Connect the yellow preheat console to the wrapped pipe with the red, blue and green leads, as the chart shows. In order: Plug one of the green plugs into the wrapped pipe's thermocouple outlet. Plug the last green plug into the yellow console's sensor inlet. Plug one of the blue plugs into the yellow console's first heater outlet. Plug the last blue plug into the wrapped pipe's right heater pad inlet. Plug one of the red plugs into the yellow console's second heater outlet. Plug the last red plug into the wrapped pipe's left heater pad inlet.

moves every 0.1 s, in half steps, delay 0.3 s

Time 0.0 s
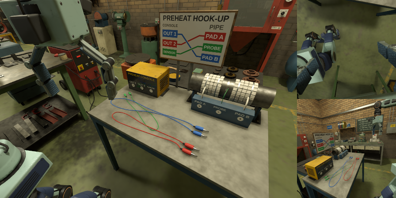C537 R458548309501600500599499484138e390491254

hold
B500499499
B502496496
B503491492
B505486488
B506482485
B508478482
B509475478
B510472475
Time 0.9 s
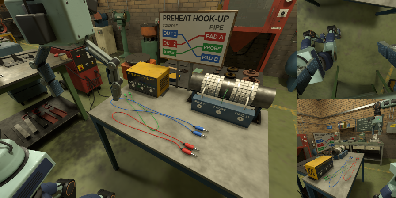C537 R462548308501600500598499482138e393491254

B511469473
B511467472
B512465470
B512463468
B513463468
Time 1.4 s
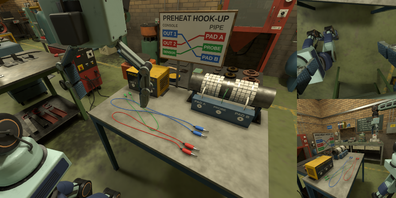C537 R478548302501600500596499474138e405491254

B513462467
B513463468
B512463469
B511465470
B511467471
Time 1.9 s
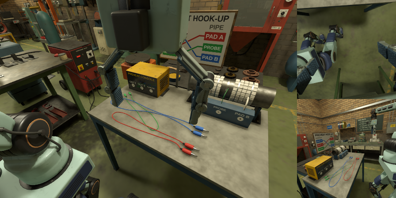C537 R500548292501600500593499462138e421491253

B511470473
B510472476
B509475478
B507479482
B506483485
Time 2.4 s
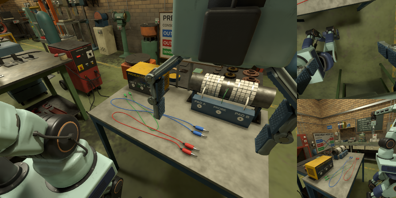C537 R519548280501600500588499452138e437491250

B504488489
B503492493
B502496497
hold
hold
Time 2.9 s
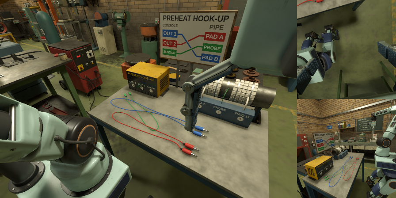C537 R530548272501600500584500446138e445491248

hold
hold
hold
R501498503
R506494515499496497500
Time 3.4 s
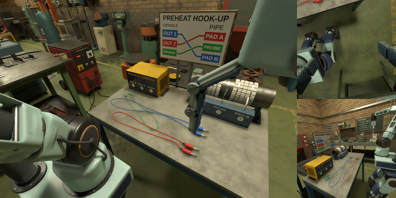C537 R530548272501600500584499446138e446491248

R512486536497490494500
R520478561497486489500e507482533
R525472584496482486500e508474548
R527470610495474484500e511472556
R524470636495468484500e513472564
R517474662494464481500e512472575
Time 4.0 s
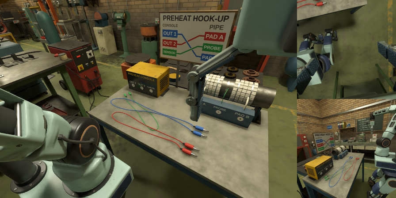C537 R533545279506600499587495451138e447489252

R507480688495458479500e511472585
R491494706496452482500e510476592
R471510723497448485500e509480601
R448530731498448487500e506488603
R425552735502452492500e504494607
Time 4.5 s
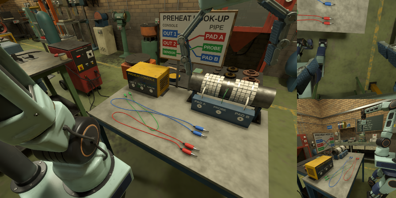C537 R538537319522597497596477481138e450481272

R409578735512464495500
R398598722519480499500
R383616705523490508500e499516604
R368626681524496515500e502522597
R362630655524500520500e502528590
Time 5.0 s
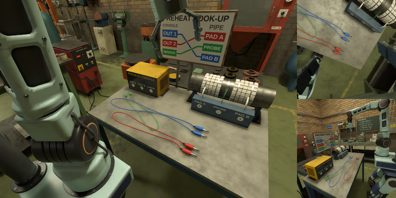C537 R522548382531595508592468522138e452478303

R354628631520502522500e499530581
R359618601518504526500e500530572
R367608578515504526500e500530564
R377596559512506525500e500530555
R395580543510506524500e503528545
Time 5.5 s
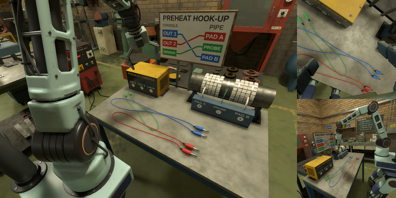C537 R486582428518595525595476520138e451485331

R414562529507506520500e504522534
R438544519506506515500
R462526511503504511500
R482512504
R497502501
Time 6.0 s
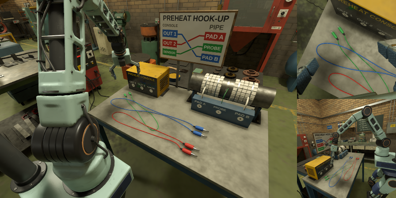C537 R455607443500595532599495514138e450494346

R500500500502500501500
R500500500
hold
R501508507500498500460
R501522519500492500460
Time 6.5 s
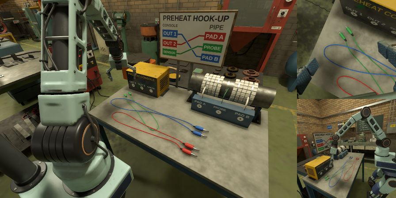C537 R449611445496594534599500512138e450495348

R503542533500486500460
R504556543500484500460
R504564548500480500460
R503566549502480501460
R505558546502482501460
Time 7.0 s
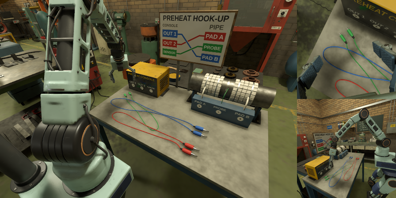C537 R450616449494594534598500517115e452499353

R506548540502484501460
R506536535502488501468
R507528529502492501500
R505518521503494499500
hold
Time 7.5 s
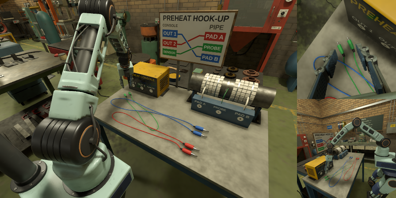C537 R451632461488594531594500534043e459515367

hold
hold
hold
R501514498500494500500
R504530497500488500500
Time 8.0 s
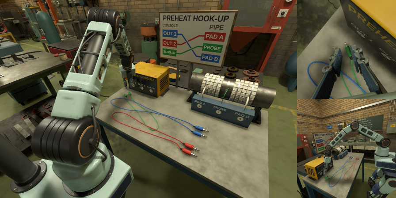C537 R452636466487594532592500539025e461521371

R505540496499484502500
R504540497500484500500
R501538498500490500500
R501534498500496500500
R501530498
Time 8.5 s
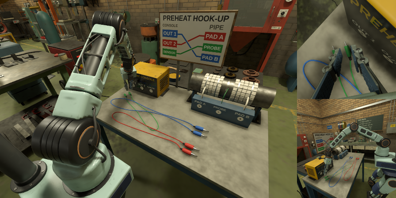C537 R452642465484594530589500546025e464524372

R500526500
R499514502
hold
hold
R500500500500500500475
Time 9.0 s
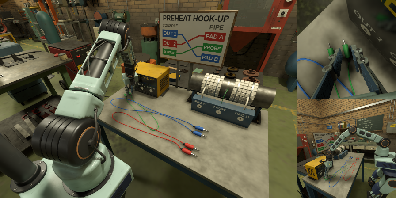C537 R452651465483594529587500550025e466530375

hold
hold
hold
hold
hold
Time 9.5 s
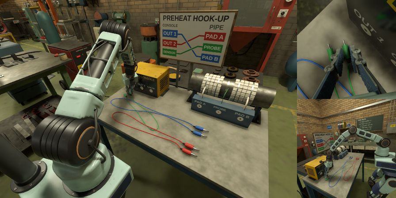C537 R452651465483594530587500550014e466531375

hold
hold
R500476500
R500452500
R501444498
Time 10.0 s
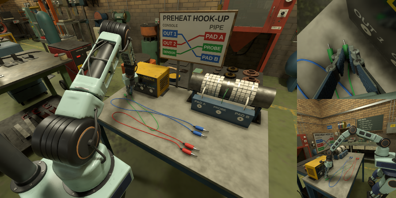C537 R452651465483594530587500550013e466531375

R499456497
R500476500
R499490502
hold
hold
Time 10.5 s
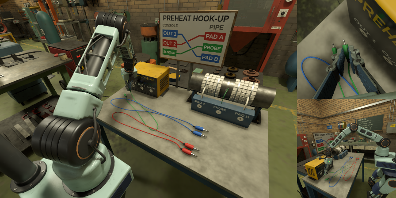C537 R452641465483594530587500550013e466524372

R520494484500504500500
R545486467500510500500
R565478451500516500500
R577476442499520502500
R584476436499522502500
R587478436498522499500
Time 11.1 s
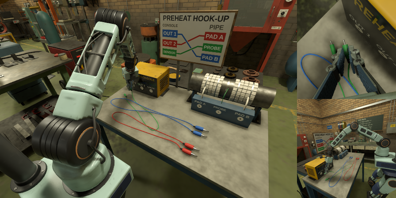C537 R457639461484594530588500547013e468520369

R584482436498522499500
R583486438498522499500
R589488437498520499500
R589490437497520501500
R589494437499522502500
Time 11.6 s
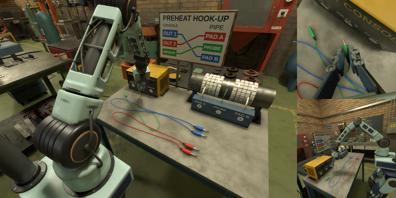C537 R479632445490594533596500528013e476508356

R588498438500522500500
R587500440498522499500
R587500440498522499500
R591500438500522500500
R592502436500522500500
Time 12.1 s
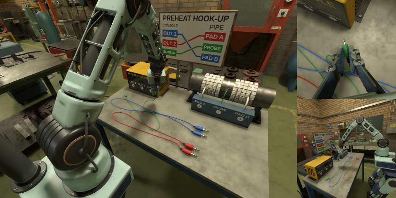C537 R504630427497594535600500508013e485502344

R590502439498522499500
R588502438498520499500
R589502437500520500500
R589504437501520498500
R589506437501520498500
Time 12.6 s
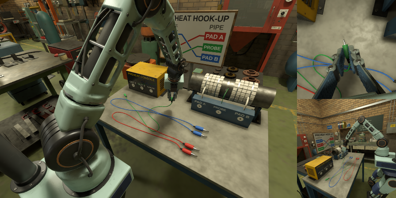C537 R528630410504594534599500487013e493501335

R589506437500518500500
R589504437500518500500
R588506438498518499500
R590506439499518497500
R588510443501518498500
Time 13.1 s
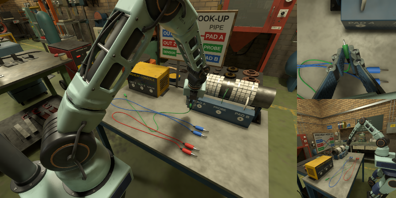C537 R553632393510594533595500469013e502503326

R579520463500520500500
R566530492500520500500
R548532517499516497500
R531528523499512497500
R514516517
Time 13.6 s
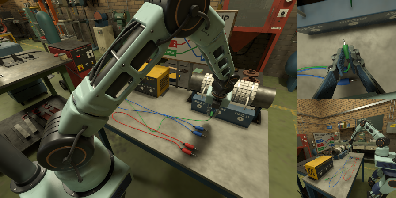C537 R578635377516594530587501451013e512512322

R503504506
hold
hold
hold
hold
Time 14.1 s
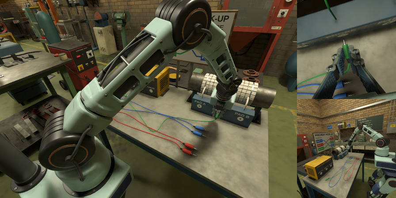C537 R584640381519594528583500445013e514516327

hold
R506502506
R510504510
R510504510
R509500512
R508500511
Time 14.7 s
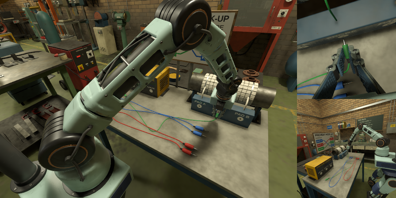C537 R585640382519594529584500445013e514517327

R508500511
R507500508
hold
hold
hold
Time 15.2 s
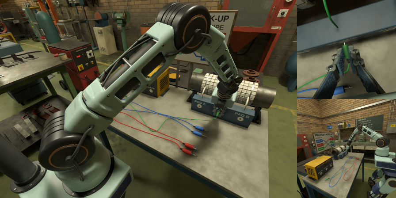C537 R587641385519594528584500445013e515519329

R507500508
R510500515
R513500518
R515500522
hold
hold
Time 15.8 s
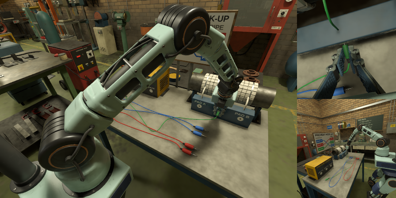C537 R587641385518594528584500445013e515520330

R503500506
R499500497
R497500496
R497500496
hold
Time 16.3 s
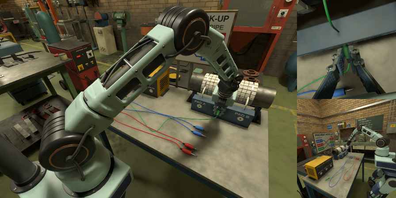C537 R588641386519594528584500445013e515521330

hold
R498500499499500502514
R499496497
R492478489
R484460480
R468448480500496500500
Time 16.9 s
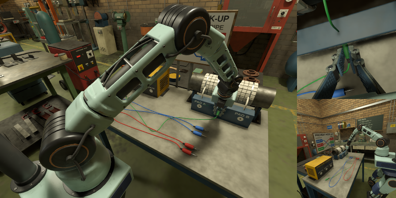C537 R588641386519594528584500445016e515520330

R451450490500492500500
R428466511500488500500
R410488531500484500500
R402498543499482502503
R404498543499482502503
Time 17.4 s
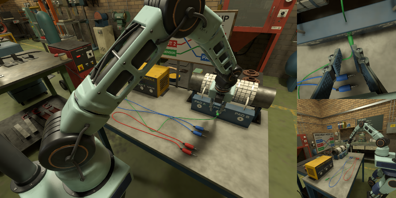C537 R579629382518594529586500448027e509510325

R401498544499480502503
R403498545499480502495e462480520
R403498550500480500500
R404500551500480500500
R406500552499482502500
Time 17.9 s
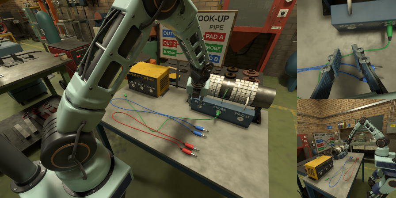C537 R552628394513594532593500464031e499501327

R408500553499482502500
R407500554500480500500
R409500555502480501500
R409500560502480501500
R410500561500480500500
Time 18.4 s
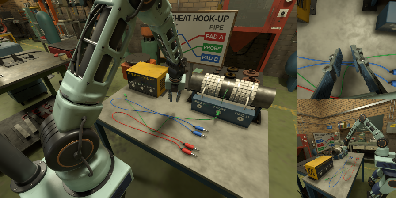C537 R526628408507594533598500481025e489498334

R410500561500480500500
R412500557499482502500
R412500557499482502500
R411500559500480500500
R410504558502480501500
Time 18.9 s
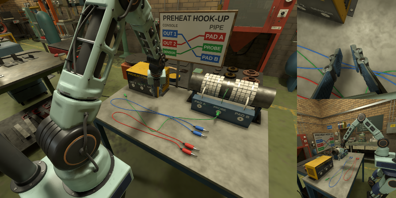C537 R501628424500594534600500500025e480498342

R411506556502480501500
R411508556500482500500
R410512558500482500500
R409516555502480501500
R412518553502482501500
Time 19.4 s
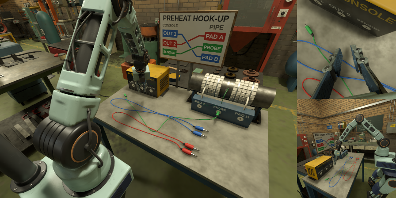C537 R477629440494594533598500518025e472502352

R413520551502482501500
R417524548502482501500
R436520538502486501500
R454514527500490500500
R477506513
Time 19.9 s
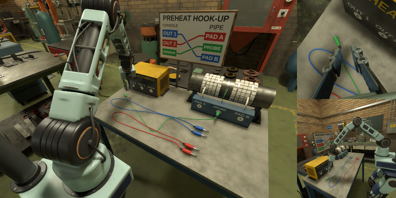C537 R452634455488594531594500535025e463511363

R491502504
hold
hold
R502514501502494501500
R504530502502488501500
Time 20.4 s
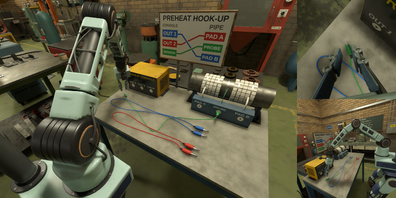C537 R443637460486594530591500541025e459517369

R505542503500486500500
R503542504500488500500
R500536500500492500500
R500530500
R500528500
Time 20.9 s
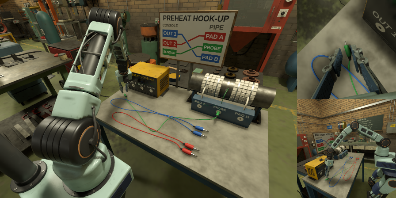C537 R444644460483594529588500548025e462521371

R500524500
R500514500
hold
R500500500
R500500500500500500475
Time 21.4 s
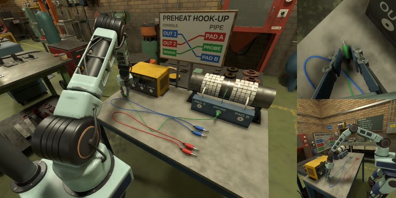C537 R444651460483594529586500550025e463527374

hold
hold
hold
hold
hold
hold
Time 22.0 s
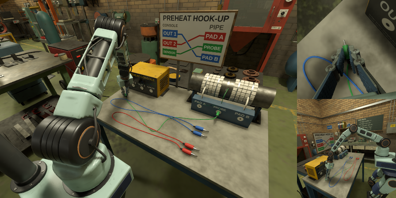C537 R444652460483594529586500550014e463527374

hold
R500476500
R500454500
R501446498
R498454499
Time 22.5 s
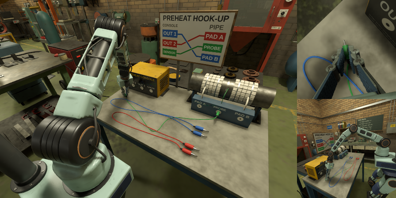C537 R444651460483594529586500550013e463527374

R500474500500500500500
hold
R500500500
hold
R501498498
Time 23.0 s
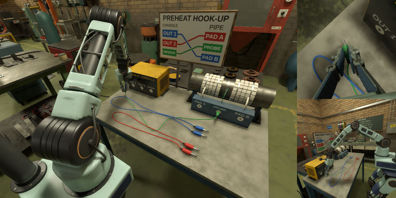C537 R444640460483594530586500550013e463520370

R511492492500508500500
R523482487500520500500
R534474480500528500500
R539474473498534499500
R544478474498538499500e472464476
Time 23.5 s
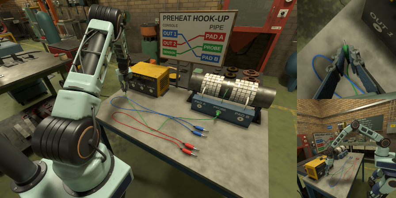C537 R445639459484594530589500546013e463519369

R545484472498538499500e470468479
R545490472498538499500
R546494473498538499500
R546500473498538499500
R546502470498538499500
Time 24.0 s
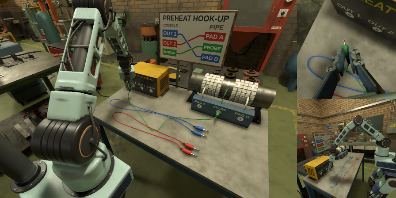C537 R457633452495594534599500514013e458509363

R547504471501536498500
R548506469501536498500
R551510469498538499500
R555512473498538499500
R552520487498534499500
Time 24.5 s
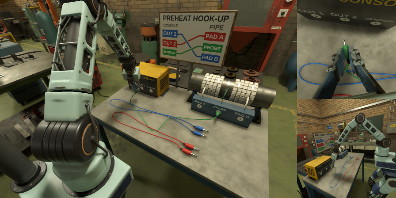C537 R470633444507594534598500479013e452505360

R550528504498530499500
R540530519500522500500
R527526526500514500500
R516514517501508498500
hold
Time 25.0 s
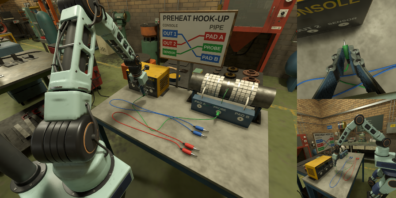C537 R484638441517594529586500449013e449508363

hold
hold
R506498510
R511496517
R512498520
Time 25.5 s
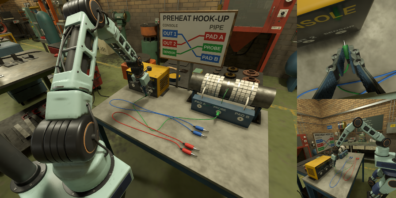C537 R487641444519594529584500445013e448513367

R511498517
R512498516
R510500515
R509500509
hold
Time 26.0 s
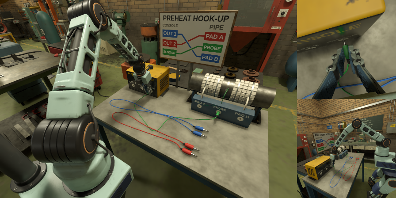C537 R489640449519594528584500445013e450516369

R504500502
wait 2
R507500508
R510500515
R513500518
R515500522
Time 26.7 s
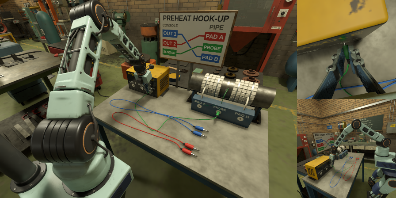C537 R490640450519594528584500445013e451516369

hold
hold
R503500506
R497500496
hold
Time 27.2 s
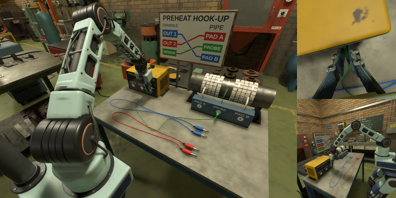C537 R491640451518595527584500445013e452518370

R497498496
hold
hold
R498498499500500500514
R499496497
R492478489
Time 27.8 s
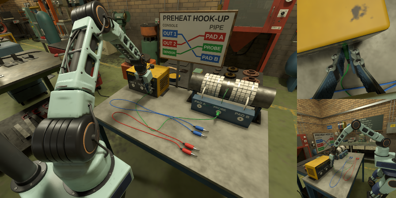C537 R491640451519594529584500445013e451517370

R489460478
R492448464500506500500
R503452452500512500500
R525466441499522502500
R545484433497532501500
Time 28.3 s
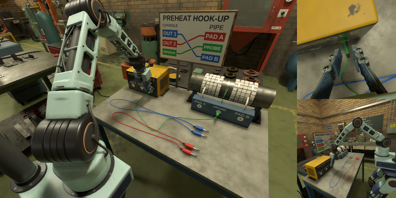C537 R489634448519594529583500445027e450513367

R557496433497536501505
R558498434498536499500
R558496434498536499500
R558498436498536499500e493498496
R558500438498536499497e497502501
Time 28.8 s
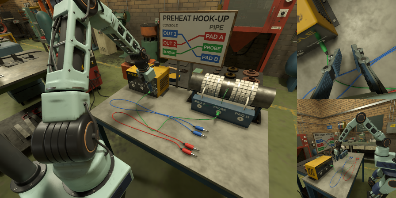C537 R500628431525594523566501425032e447504359

R561500437498536499500e504502502
R564500437500536500500e507502504
R563502438500534500500e511506506
R563500438498536499500e512508507
R560500439498536499500
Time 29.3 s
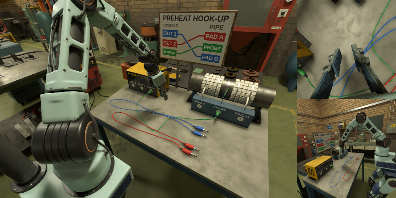C537 R516627413532594513538500407029e448502357

R560502439498536499500
R563504438498536499500
R562506440500536500500
R562510440500536500500
R561516437498536499500
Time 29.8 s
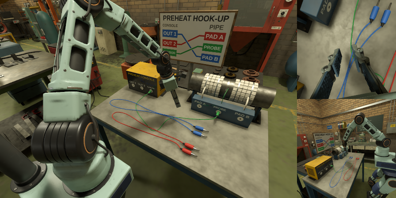C537 R533627396534594502504500400029e452504359

R559520441498534499500
R557524440500534500500
R556526442500532500500
R545522454500526500500
R531516469500518500500
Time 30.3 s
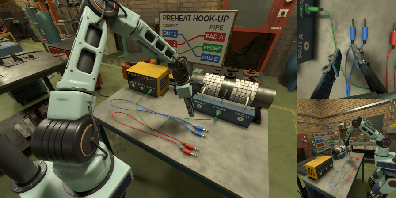C537 R550631380533594490471500404029e461510363

R514510483501510498500
hold
hold
hold
R503522504500504500500
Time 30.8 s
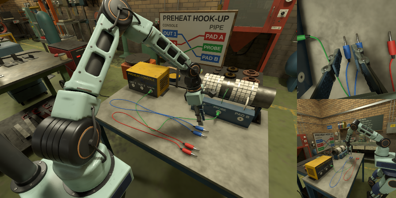C537 R559636370530594485454500411029e470516365

R504546505500508500500
R503554504497508501500
R501546503
R501538503
R500532500
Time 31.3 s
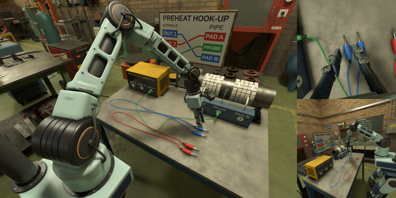C537 R559643371530594483450500413029e472520367

R500518500
hold
R500500500
R500500500500500500471
hold
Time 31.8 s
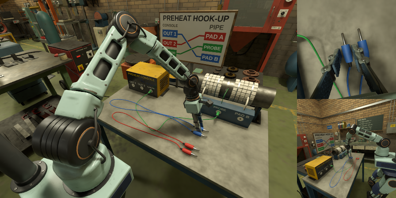C537 R560650371529594482450500414029e474526370

hold
hold
hold
hold
hold
hold
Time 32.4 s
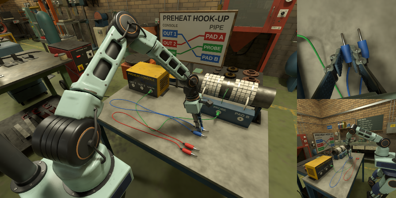C537 R560651371529594482450499414020e474526370

R500476500
R500454500
R498446499
R500454500
R500474500500502500500
R500492500
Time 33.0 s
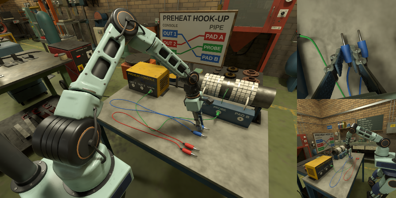C537 R560644371530594483450500414020e472521368

R500500500500500500500
hold
R496498503500498500500
R480494516500492500500
R458488532500484500500
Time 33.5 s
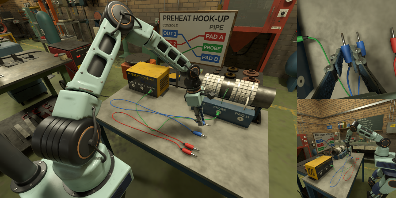C537 R559639371529594483449500414020e471520368

R438482548500476500500
R423478558500470500500
R416480564500468500500e431474492
R416482564500468500500
R416484564499468502500
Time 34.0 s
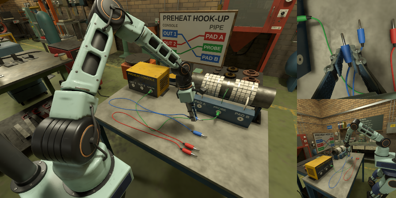C537 R549636379532594487462500407020e464515366

R416486564499468502500
R412490566500466500500
R412494566500466500500
R415496565500468500500
R416498568502468501500
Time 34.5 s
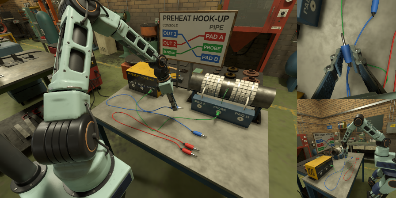C537 R523631399535594499496500400020e444508362

R415500565501468503500
R412500566499466502500
R412500566500466500500
R415502565502468501500
R415502565502470501500
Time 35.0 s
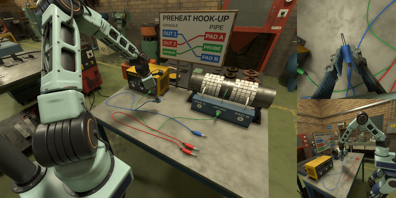C537 R501631415533594508524500403020e435507360

R416504564502472501500
R414504567502470501500
R412504566500470500500
R415504565500474500500
R415508565502474501500
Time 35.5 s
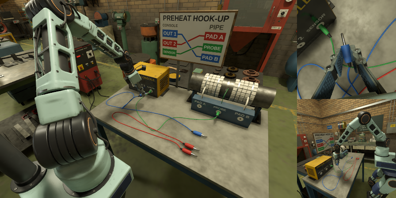C537 R477632433529594517551500414020e427509360

R417508565502472501500
R424510566502472501500
R444518565502474501500
R473528563502476501500
R498532549501478503500
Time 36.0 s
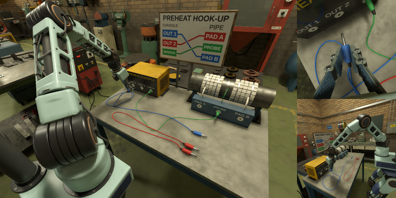C537 R454634451524594524572499430020e421516364

R511528538501484503500
R512516520504492502500
hold
hold
hold
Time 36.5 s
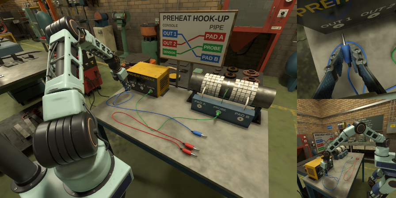C537 R449641465519594528583500445020e425526372

hold
R504500509
R508498518
R510500519
R509500516
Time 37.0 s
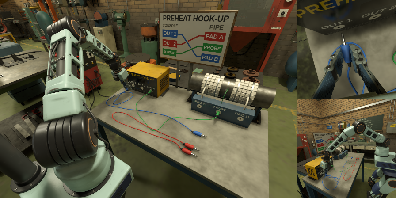C537 R450641465518594529584501445020e426526372

R510500515
R510498515
hold
hold
R502498501
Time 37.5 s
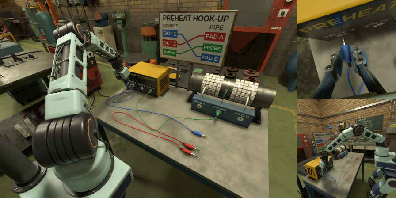C537 R452641470518594529584500446020e428530375

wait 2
R507498508
R514498517
R517498523
R517500523
R519500528
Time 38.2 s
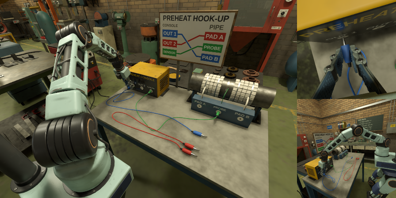C537 R453641472518594528584500446020e430532376

R521500532
R517500523
hold
hold
R505500507
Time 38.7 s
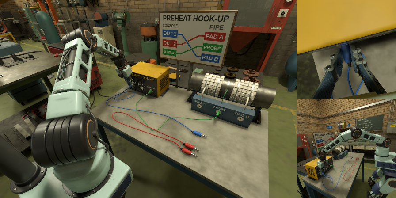C537 R455641475518595527584500445020e432536378

R497500496e481488492
R498500495
R498498495
hold
hold
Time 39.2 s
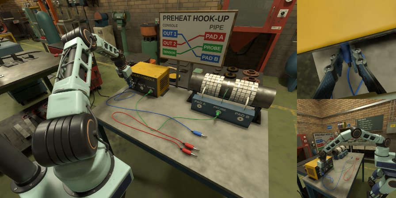C537 R455641475518594529584501446020e431534377

R499498497498500499515
R499494497498500499511
R494478490
R486460479
R490450463500504500500
R505450448500510500500
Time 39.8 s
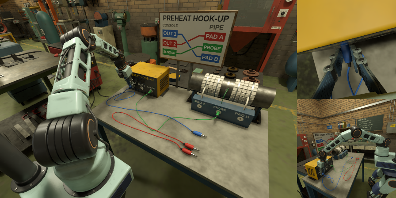C537 R456641475518594529584500446026e431534377

R532466436498520499500
R558482427498526499500
R570492424498530499503
R573494424498530499503
R573496424497530501496
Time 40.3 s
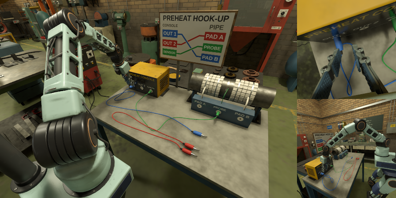C537 R457629463521594528580500439031e427520369

R574498422498532499500
R573498424498530499500
R573498424498530499500
R573498424498530499500
R573500424498530499500
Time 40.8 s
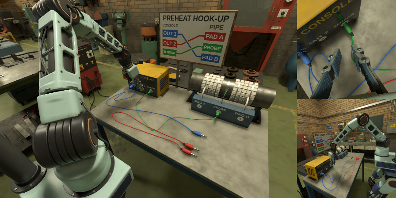C537 R477627442527594521559501419030e430510362

R573500424500530500500
R574500422500532500500
R571500423498530499500e517494498
R569500426497530501500e518498501
R573500424497530501500
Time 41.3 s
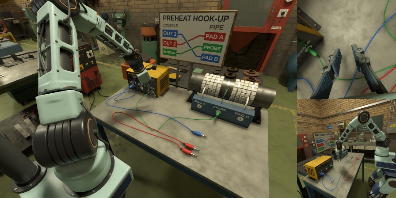C537 R497627421532594512534501406030e435505358

R573500424498530499500
R572502425498530499500
R572506425500530500500
R573510424500530500500
R572512425498530499500
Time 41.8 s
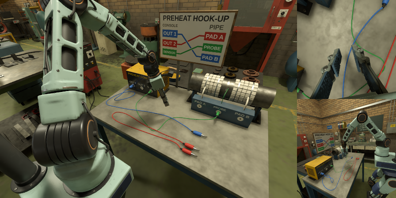C537 R520627398534594501503500400030e444503358

R572516425498530499500
R572520425501528498500
R569522426501528498500
R565524430500528500500
R551520448500522500500
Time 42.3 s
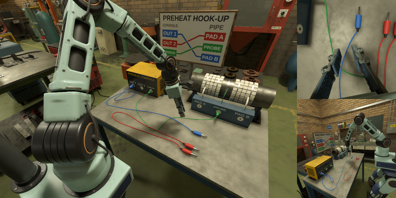C537 R538630379533594492477500403030e454505359

R537516461498514499500
R519508481498506499500
hold
hold
R498498499501500498500
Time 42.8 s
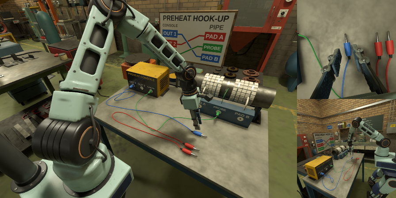C537 R553635362530594485457500410030e468510361

hold
R500500500
R499504502500502500500
R500524504500506500500
R500544504500512500500
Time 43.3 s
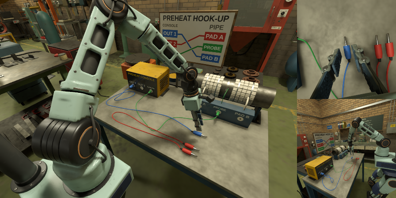C537 R554636361531594485456500410030e468510361

R500550504499510502500
R501546503500506500500
R500540500
R500532500
R500518500
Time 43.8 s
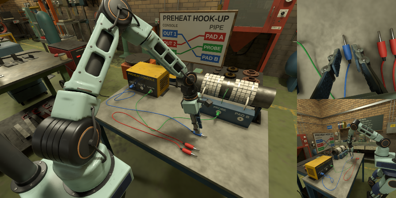C537 R554643362529594483450500413030e471516365

hold
hold
R500498500500500500471
hold
hold
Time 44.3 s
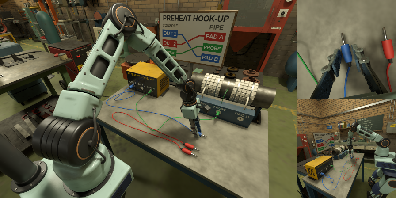C537 R554650362530594483449500414030e473521367

hold
hold
hold
hold
hold
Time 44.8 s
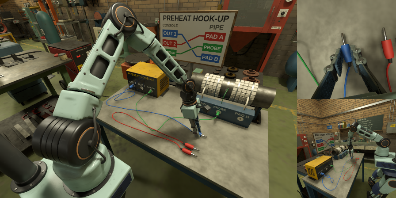C537 R554650362530594483449500414020e473521367

R500476500
R500454500
R498448499
R501456498
R500474500
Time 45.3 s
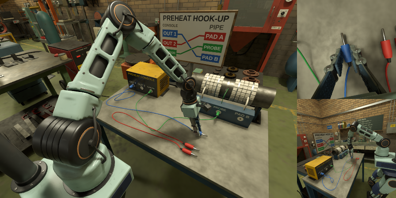C537 R554647362530594483449500414020e472519367

hold
hold
hold
R510494499500490500500
R522488496500480500500
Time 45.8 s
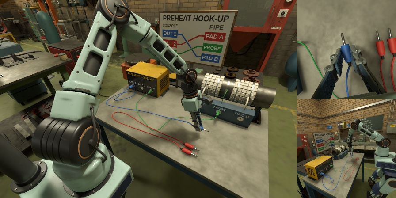C537 R554639362530594483449500414020e469514364

R531482494502474501500
R537480495502468501500
R540482494503464499500
R540484494501462498500
R538486493501462498500
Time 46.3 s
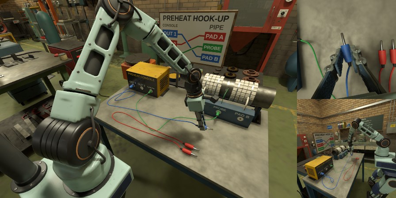C537 R559636361531594487463500407020e472511360

R540488494502464501500
R541490492502464501500
R540494494503464499500
R537496495501462498500
R538498493501462498500
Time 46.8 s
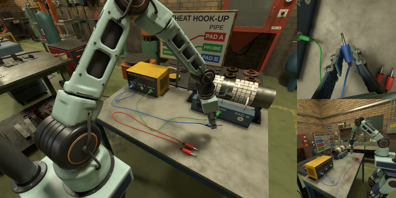C537 R570633360534594499498500400020e484505348

R541498492502464501500
R542500493502464501500
R542502493503464499500
R543502492501462498500
R544502490501462498500
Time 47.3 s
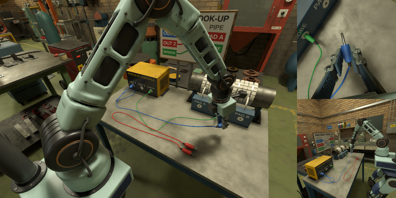C537 R581632358532594511532500405020e497504333

R545506492503464499500
R547508493502464501500
R548512499500464500500
R547520510501466498500
R544526519501468498500
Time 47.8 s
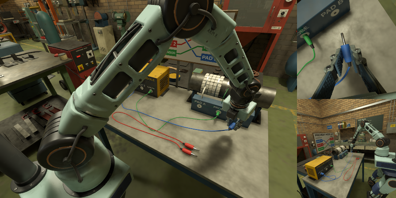C537 R593634356526594522563500422020e511509319

R534526525501476498500
R524524527501484498500
R513514518
hold
hold
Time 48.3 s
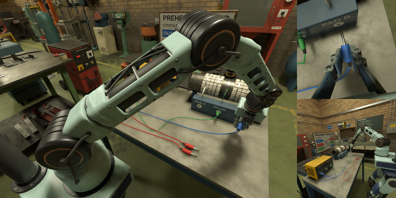C537 R604640360519594528582500443020e523522313

hold
R505504507
R509504514
R509504516
R509500516
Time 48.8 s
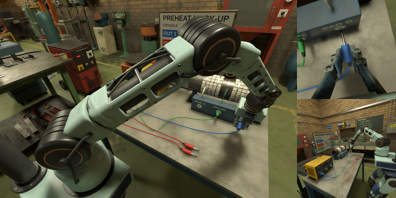C537 R605641362519594529583500445020e524525314

R510498515
R509500512
hold
R502500501
hold
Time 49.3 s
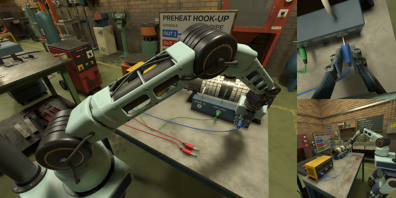C537 R607642366519594529584500445020e525529317

hold
R507500508
R514500517
R517500523
R516500525
R520502527
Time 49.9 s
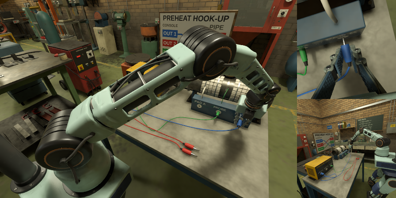C537 R608642367518594529584500445020e526530318

R521502532
R516502525
hold
hold
R504502505
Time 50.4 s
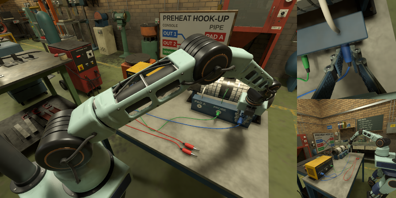C537 R611642371518594528584500445020e527535321

R497502496
R496502495
hold
hold
R498500499500500500515
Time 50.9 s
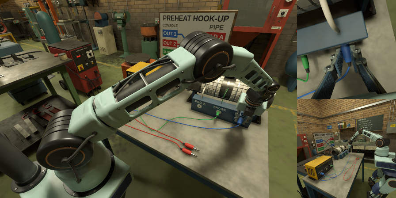C537 R610642371519594529584500445020e526533320

R499498497500500500511
R492480489
R484458480
R469446469500508500500
R455448466499516502500
R444464472499526502500
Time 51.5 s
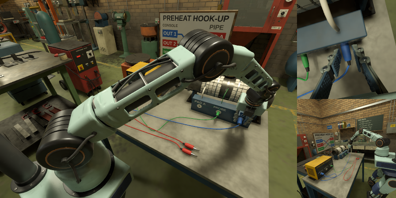C537 R610640370519594528584500445031e526531319

R440480477499534502500
R438492480499538502503
R440494481499538502500
R439494483499538502500
R439496483499536502495
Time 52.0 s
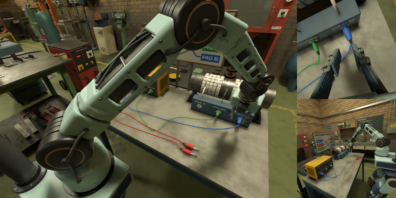C537 R597629362525594525571500430031e514512317

R438498480499536502500
R438500480499538502500
R438502480496538503500
R440502481496538503500
R440502481499538502500
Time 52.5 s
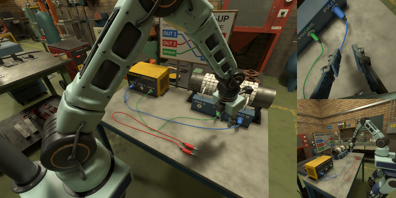C537 R581627356532594515542501409029e499500324

R438504480499538502500
R438508480497538501500
R439510483497538501500
R437514482497538501500
R438520480497538501500
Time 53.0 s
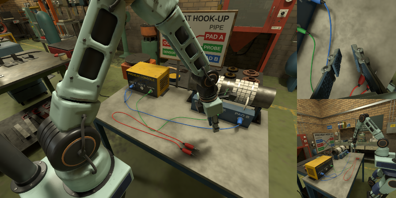C537 R564627351534594503507501400029e483495334

R440526481499538502500
R443528483499536502500e461520547
R454526484497528501500
R467520489497520501500
R481512492
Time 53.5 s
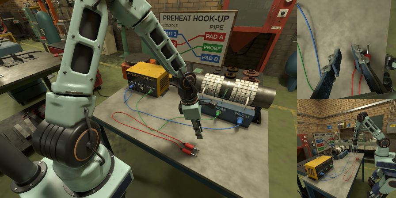C537 R547632346533594491472501404029e470497345

R494504499500502500500
hold
hold
R500522504500508500500
R501544507500516500500
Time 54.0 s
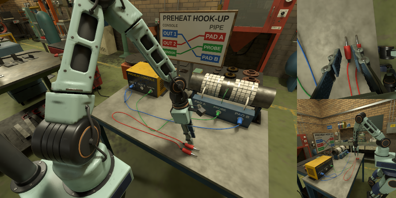C537 R539636343531594485456500410029e464500352

R502552508499516502500
R500546504500510500500
R499540502
R499532502
R502520501502500501500
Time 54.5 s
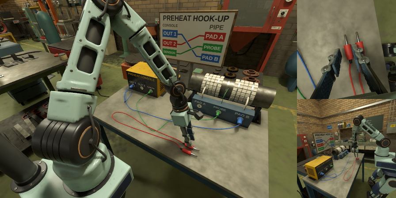C537 R540645344529594482448500415029e468508359

R500506500
hold
R500498500500500500471
R500500500
hold
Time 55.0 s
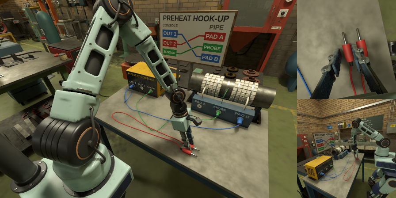C537 R539650344529594482447500415029e472510360

hold
hold
hold
hold
hold
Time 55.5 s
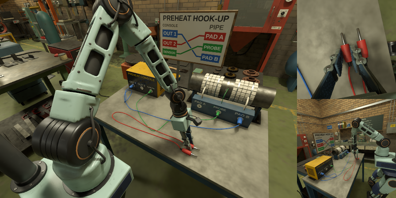C537 R539650344529594482447500415020e472510360

R500476500
R500454500
R500446500
R501456498
R501474498
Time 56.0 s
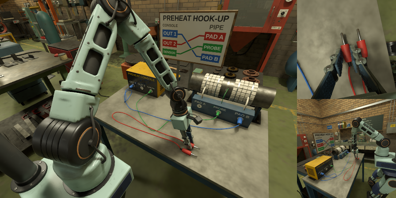C537 R539647345529594482447500415020e470509360

hold
R500500500
hold
R498498504500498500500
R484492521500492500500
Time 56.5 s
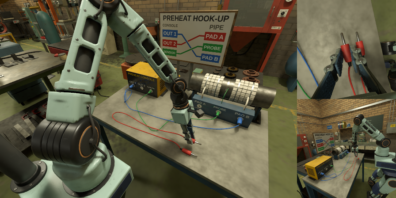C537 R539639344529594482447500415020e465504356

R468486542500482500500
R453480561500472500500
R443478576500466500500
R437478582500464500500
R437482582500464500500
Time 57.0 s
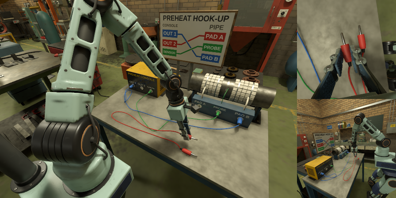C537 R535637351531594485455500410020e460503356

R439484583500464500500
R438486585500464500500
R439490583500464500500
R438494585502462501500
R437498582501462503500
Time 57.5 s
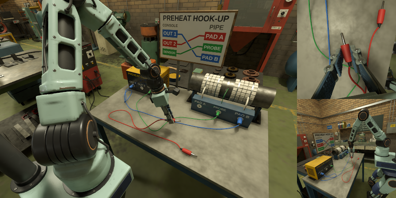C537 R518632373535594496488500401020e444499353

R439498583501464503500
R437500584502464501500
R435502587502464501500
R435502587500464500500
R436502586500466500500
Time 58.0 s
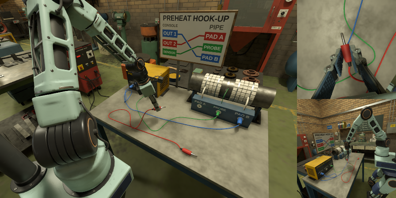C537 R499631399533594509526500404020e434499352

R435504587502466501500
R436504586502466501500
R437506587502468501500
R437506587502470501500
R439508583502470501500
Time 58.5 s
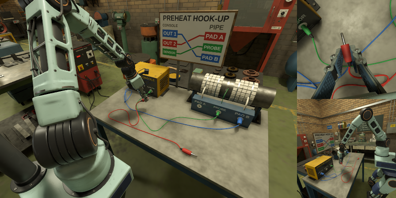C537 R482632420529594517553499415020e430502355

R446510582502470501500
R468520576502472501500
R488528569502474501500
R504530552504478502500
R512526536504484502500
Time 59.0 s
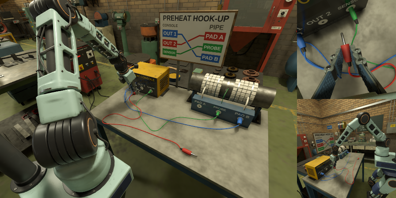C537 R466634444523594525575499434020e429510362

R513516518
hold
R501500498500500500500
hold
R500500500
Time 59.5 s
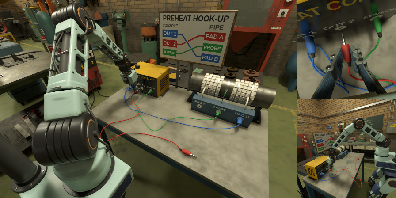C537 R467641454519594529584500446020e436518369

hold
R505502507
R510504515
R512502516
R509500514
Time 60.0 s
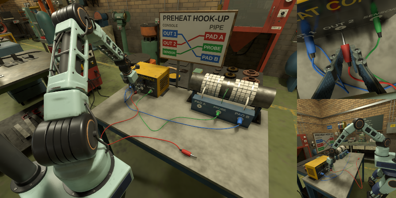C537 R468641455519594529584500446020e436518370

R509498514
R509500512
R505500507
hold
hold
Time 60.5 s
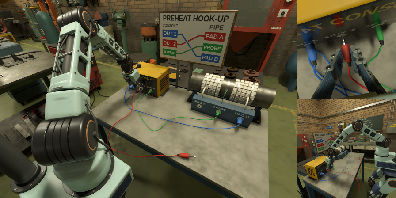C537 R470641459519594529584500446020e438521372

hold
R506500510
R513500518
R516500525
R516500525
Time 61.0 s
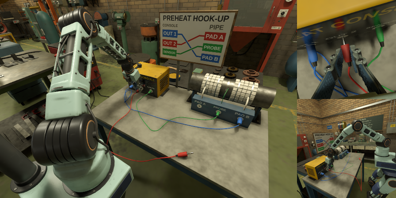C537 R470641459519594528584500446020e439521372

R519500528
R521500532
R516500525
hold
hold
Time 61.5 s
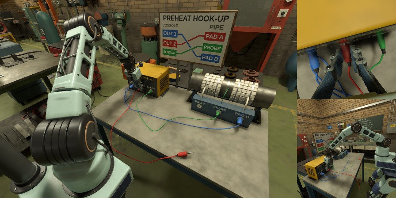C537 R473641463518594527584499445020e441524374

hold
hold
hold
hold
hold
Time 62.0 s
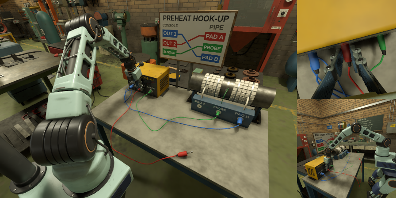C537 R473641463518595527584499446020e441525374

hold
R505500507
R499500497
R497500496
hold
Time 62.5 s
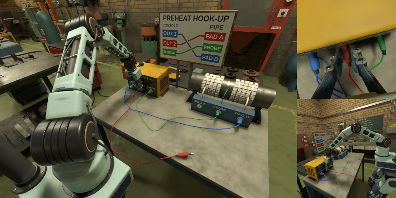C537 R473641463518595527584499445020e441525374

hold
hold
hold
hold
hold
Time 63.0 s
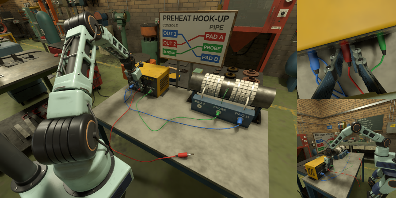C537 R473641463519594529584500446020e441524374

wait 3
R498500499500500500515
R498496499500500500511
R494478490
R489460478
R491448461500504500500
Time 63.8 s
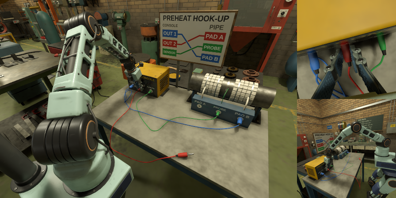C537 R473641463519594529584500446021e441524374

R502450446501508498500
R525464432502514496500
R548482419502520496503
R560492414504524497500
R561494412504526497500
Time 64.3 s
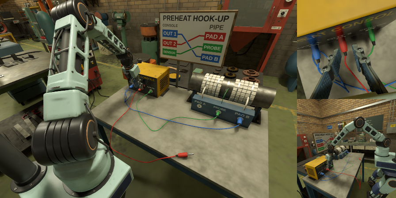C537 R472630453521593529582500442031e437510364

R562496411502526496495
R563496413503526495500
R564498414501526494500
R562498415501524494500
R562500415501524494500
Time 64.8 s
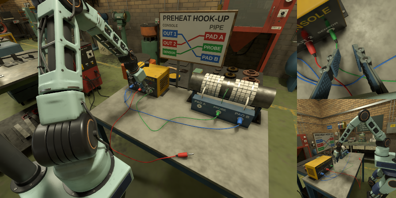C537 R487627432528592528568501427033e438502356

R564500412501526494500
R564500412503526495500
R561502412503526495500
R561504412501524494500
R562504415499524493500
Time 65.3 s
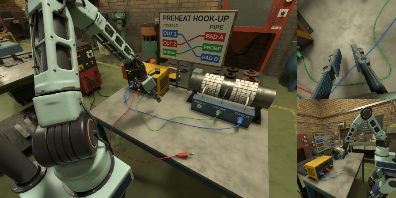C537 R506627405540589522547500412029e438497350

R563506413499526493500
R563510413501526494500
R563516413501524494500
R562520415498524495500
R559524416498524495500
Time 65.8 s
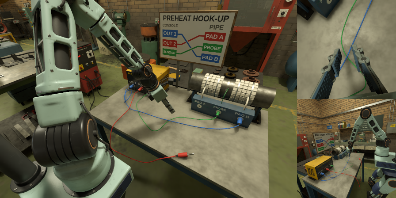C537 R522627384548587514528500404029e441496350

R554526425501522494500
R542524439500518496500
R531518455499514497500
R515508476
hold
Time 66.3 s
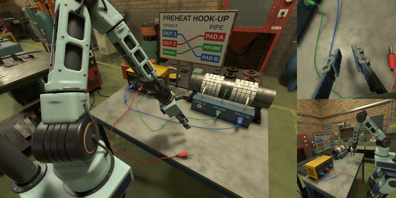C537 R538633361554584504506501400029e454500354

R500500500
hold
hold
hold
B496500500
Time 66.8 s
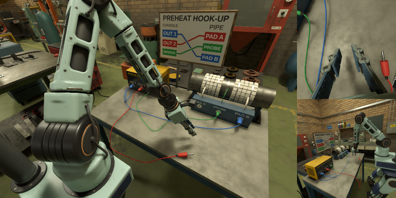C537 R542635355556583500500500400029e458502355

B483500500
B467500500
R497496496501500498500 B455500500
R499498497 B451500500
B455500500
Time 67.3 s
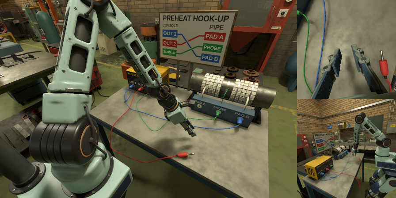C537 R541636353555583500500500400029e457502353

B466500500
B483500500
hold
hold
hold
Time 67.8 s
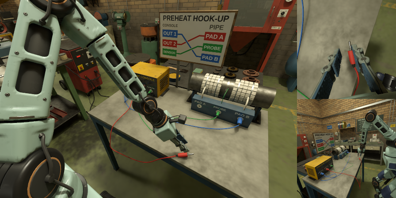C537 R528635332556583500500501400029e444502334

hold
hold
R498524499499506497500
R495548497499512493500
R496554500498510495500
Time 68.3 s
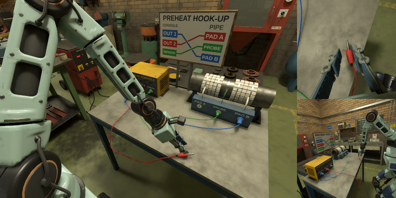C537 R528635332556583500500500400029e443502333

R496546500499506497500
R498538499501502498500
R500532500
R500520500
hold
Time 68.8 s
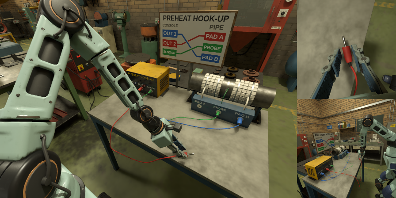C537 R527646332559581495493500400029e442513344

hold
R500500500500500500471
hold
hold
R500500500
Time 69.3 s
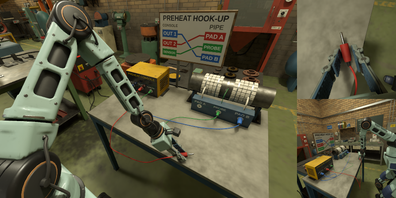C537 R527650332559580496493500400029e444517346

hold
hold
hold
hold
hold
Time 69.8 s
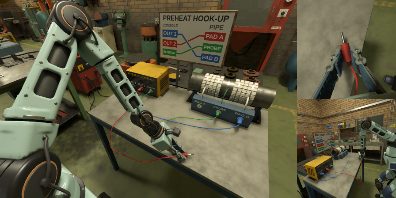C537 R527650332559580496493500400020e444517346

R500476500
R500454500
R498446499
R500454500
R502474501
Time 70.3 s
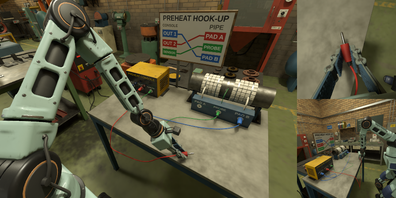C537 R527647332559580496493500400020e443515345

R500492500
hold
hold
hold
R509492514501492503500
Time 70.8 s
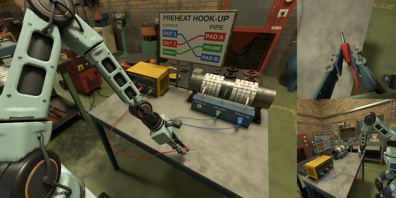C537 R527639332559580496493500400020e439508340

R516484529500482504500
R523478542501476507500
R526478553500470509500
R529478556500466509500
R530482557500466509500
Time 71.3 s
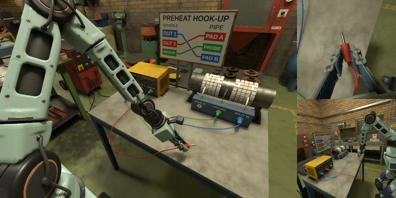C537 R529637336558582501502500400020e441506337

R530486557500466509500
R530490557500466509500
R529494556500466509500
R530496557498466508500
R532500558498466508500
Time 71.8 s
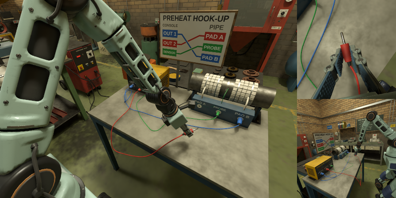C537 R537633351548586515532499405020e457499325

R533502561498466508500
R532504563496466507500
R533508565496466507500
R535514569496466507500
R537518566496470507500e570562492
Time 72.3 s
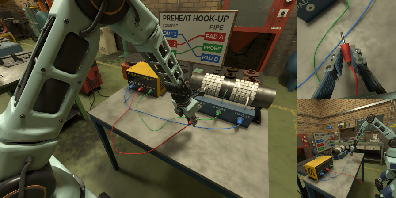C537 R545633367534590525560499420020e476501314

R534524559497474505500
R531528553499480502500
R525530543499486502500
R518524530500490500500
R511516517500494500500
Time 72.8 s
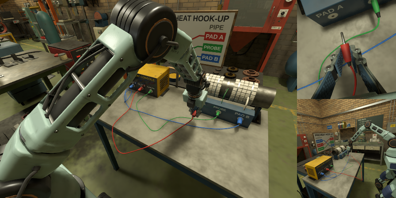C537 R555638385521594528580500440020e495516311

hold
hold
hold
hold
R502496508
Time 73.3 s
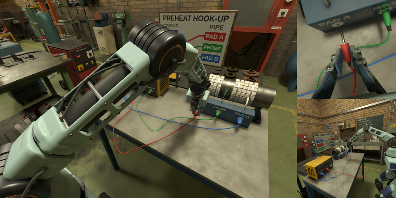C537 R558642391518594529584500445020e500526315

R503494515
R504496518
R508498515
R509498514
R507498513
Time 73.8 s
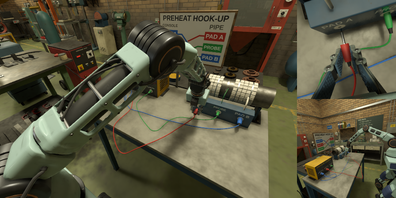C537 R558642393518594529584500445020e500526315

R507500513
R508500511
hold
hold
hold
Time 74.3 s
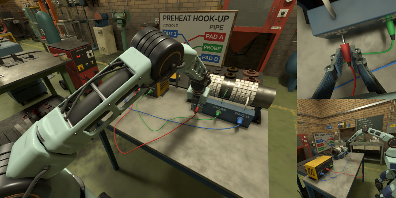C537 R561642396518594528584500445020e500530318

hold
R506496510
R511498517
R514498521
R514498524
R516498525
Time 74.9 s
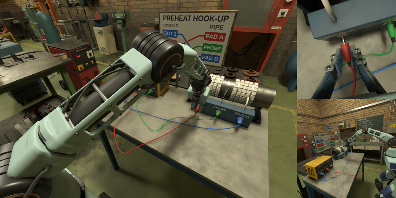C537 R561642397518594528584500445020e500531319

R520498531
R519498528
hold
hold
hold
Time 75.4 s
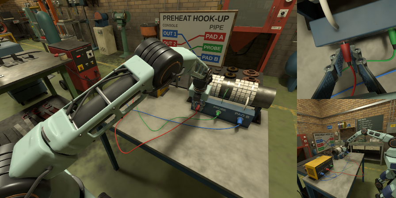C537 R564642401517595527584500445020e501537321

hold
R502498505
R497498496
R496498495
hold
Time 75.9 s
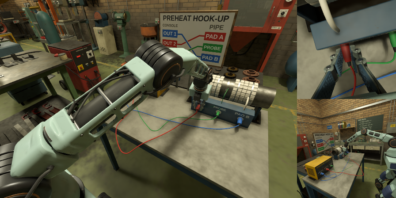C537 R564642402518595527584500445020e501537322

hold
R498496499500500500515
R498494499500500500512
R493480492
R486466479
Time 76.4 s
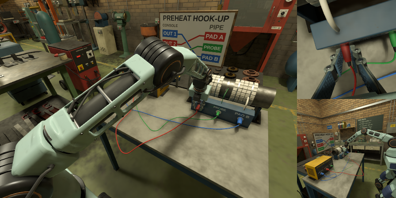C537 R564642402519594529584500445020e501535321

R482452470
R476446464500500500514
R472446455
R465448447
R460452440
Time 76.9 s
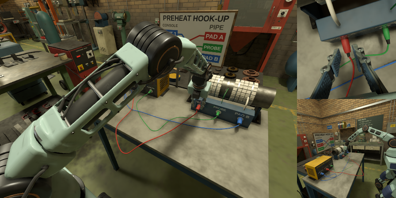C537 R561633397519594529584500445032e499527317

R460454440
R468464451
R477476467
R488490484
hold
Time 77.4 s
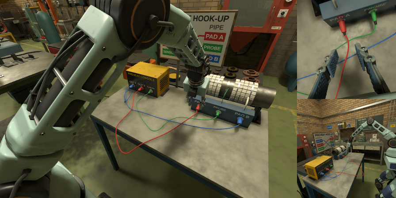C537 R550619381520593529583500445046e489505303

R501502498
hold
hold
hold
hold
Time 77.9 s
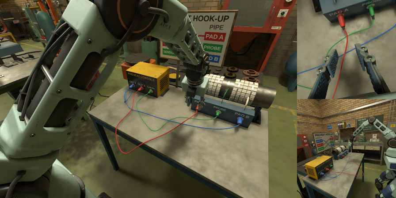C537 R549618379519594529583500445046e488504302

hold
hold
hold
hold
hold
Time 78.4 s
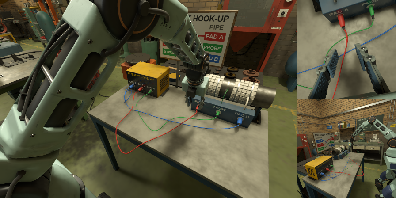C537 R549618379519594529583500445046e488504302

hold
hold
hold
hold
hold
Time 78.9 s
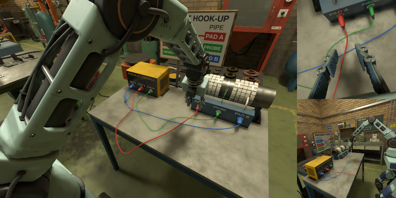C537 R549618379519594529583500445046e488504302

done
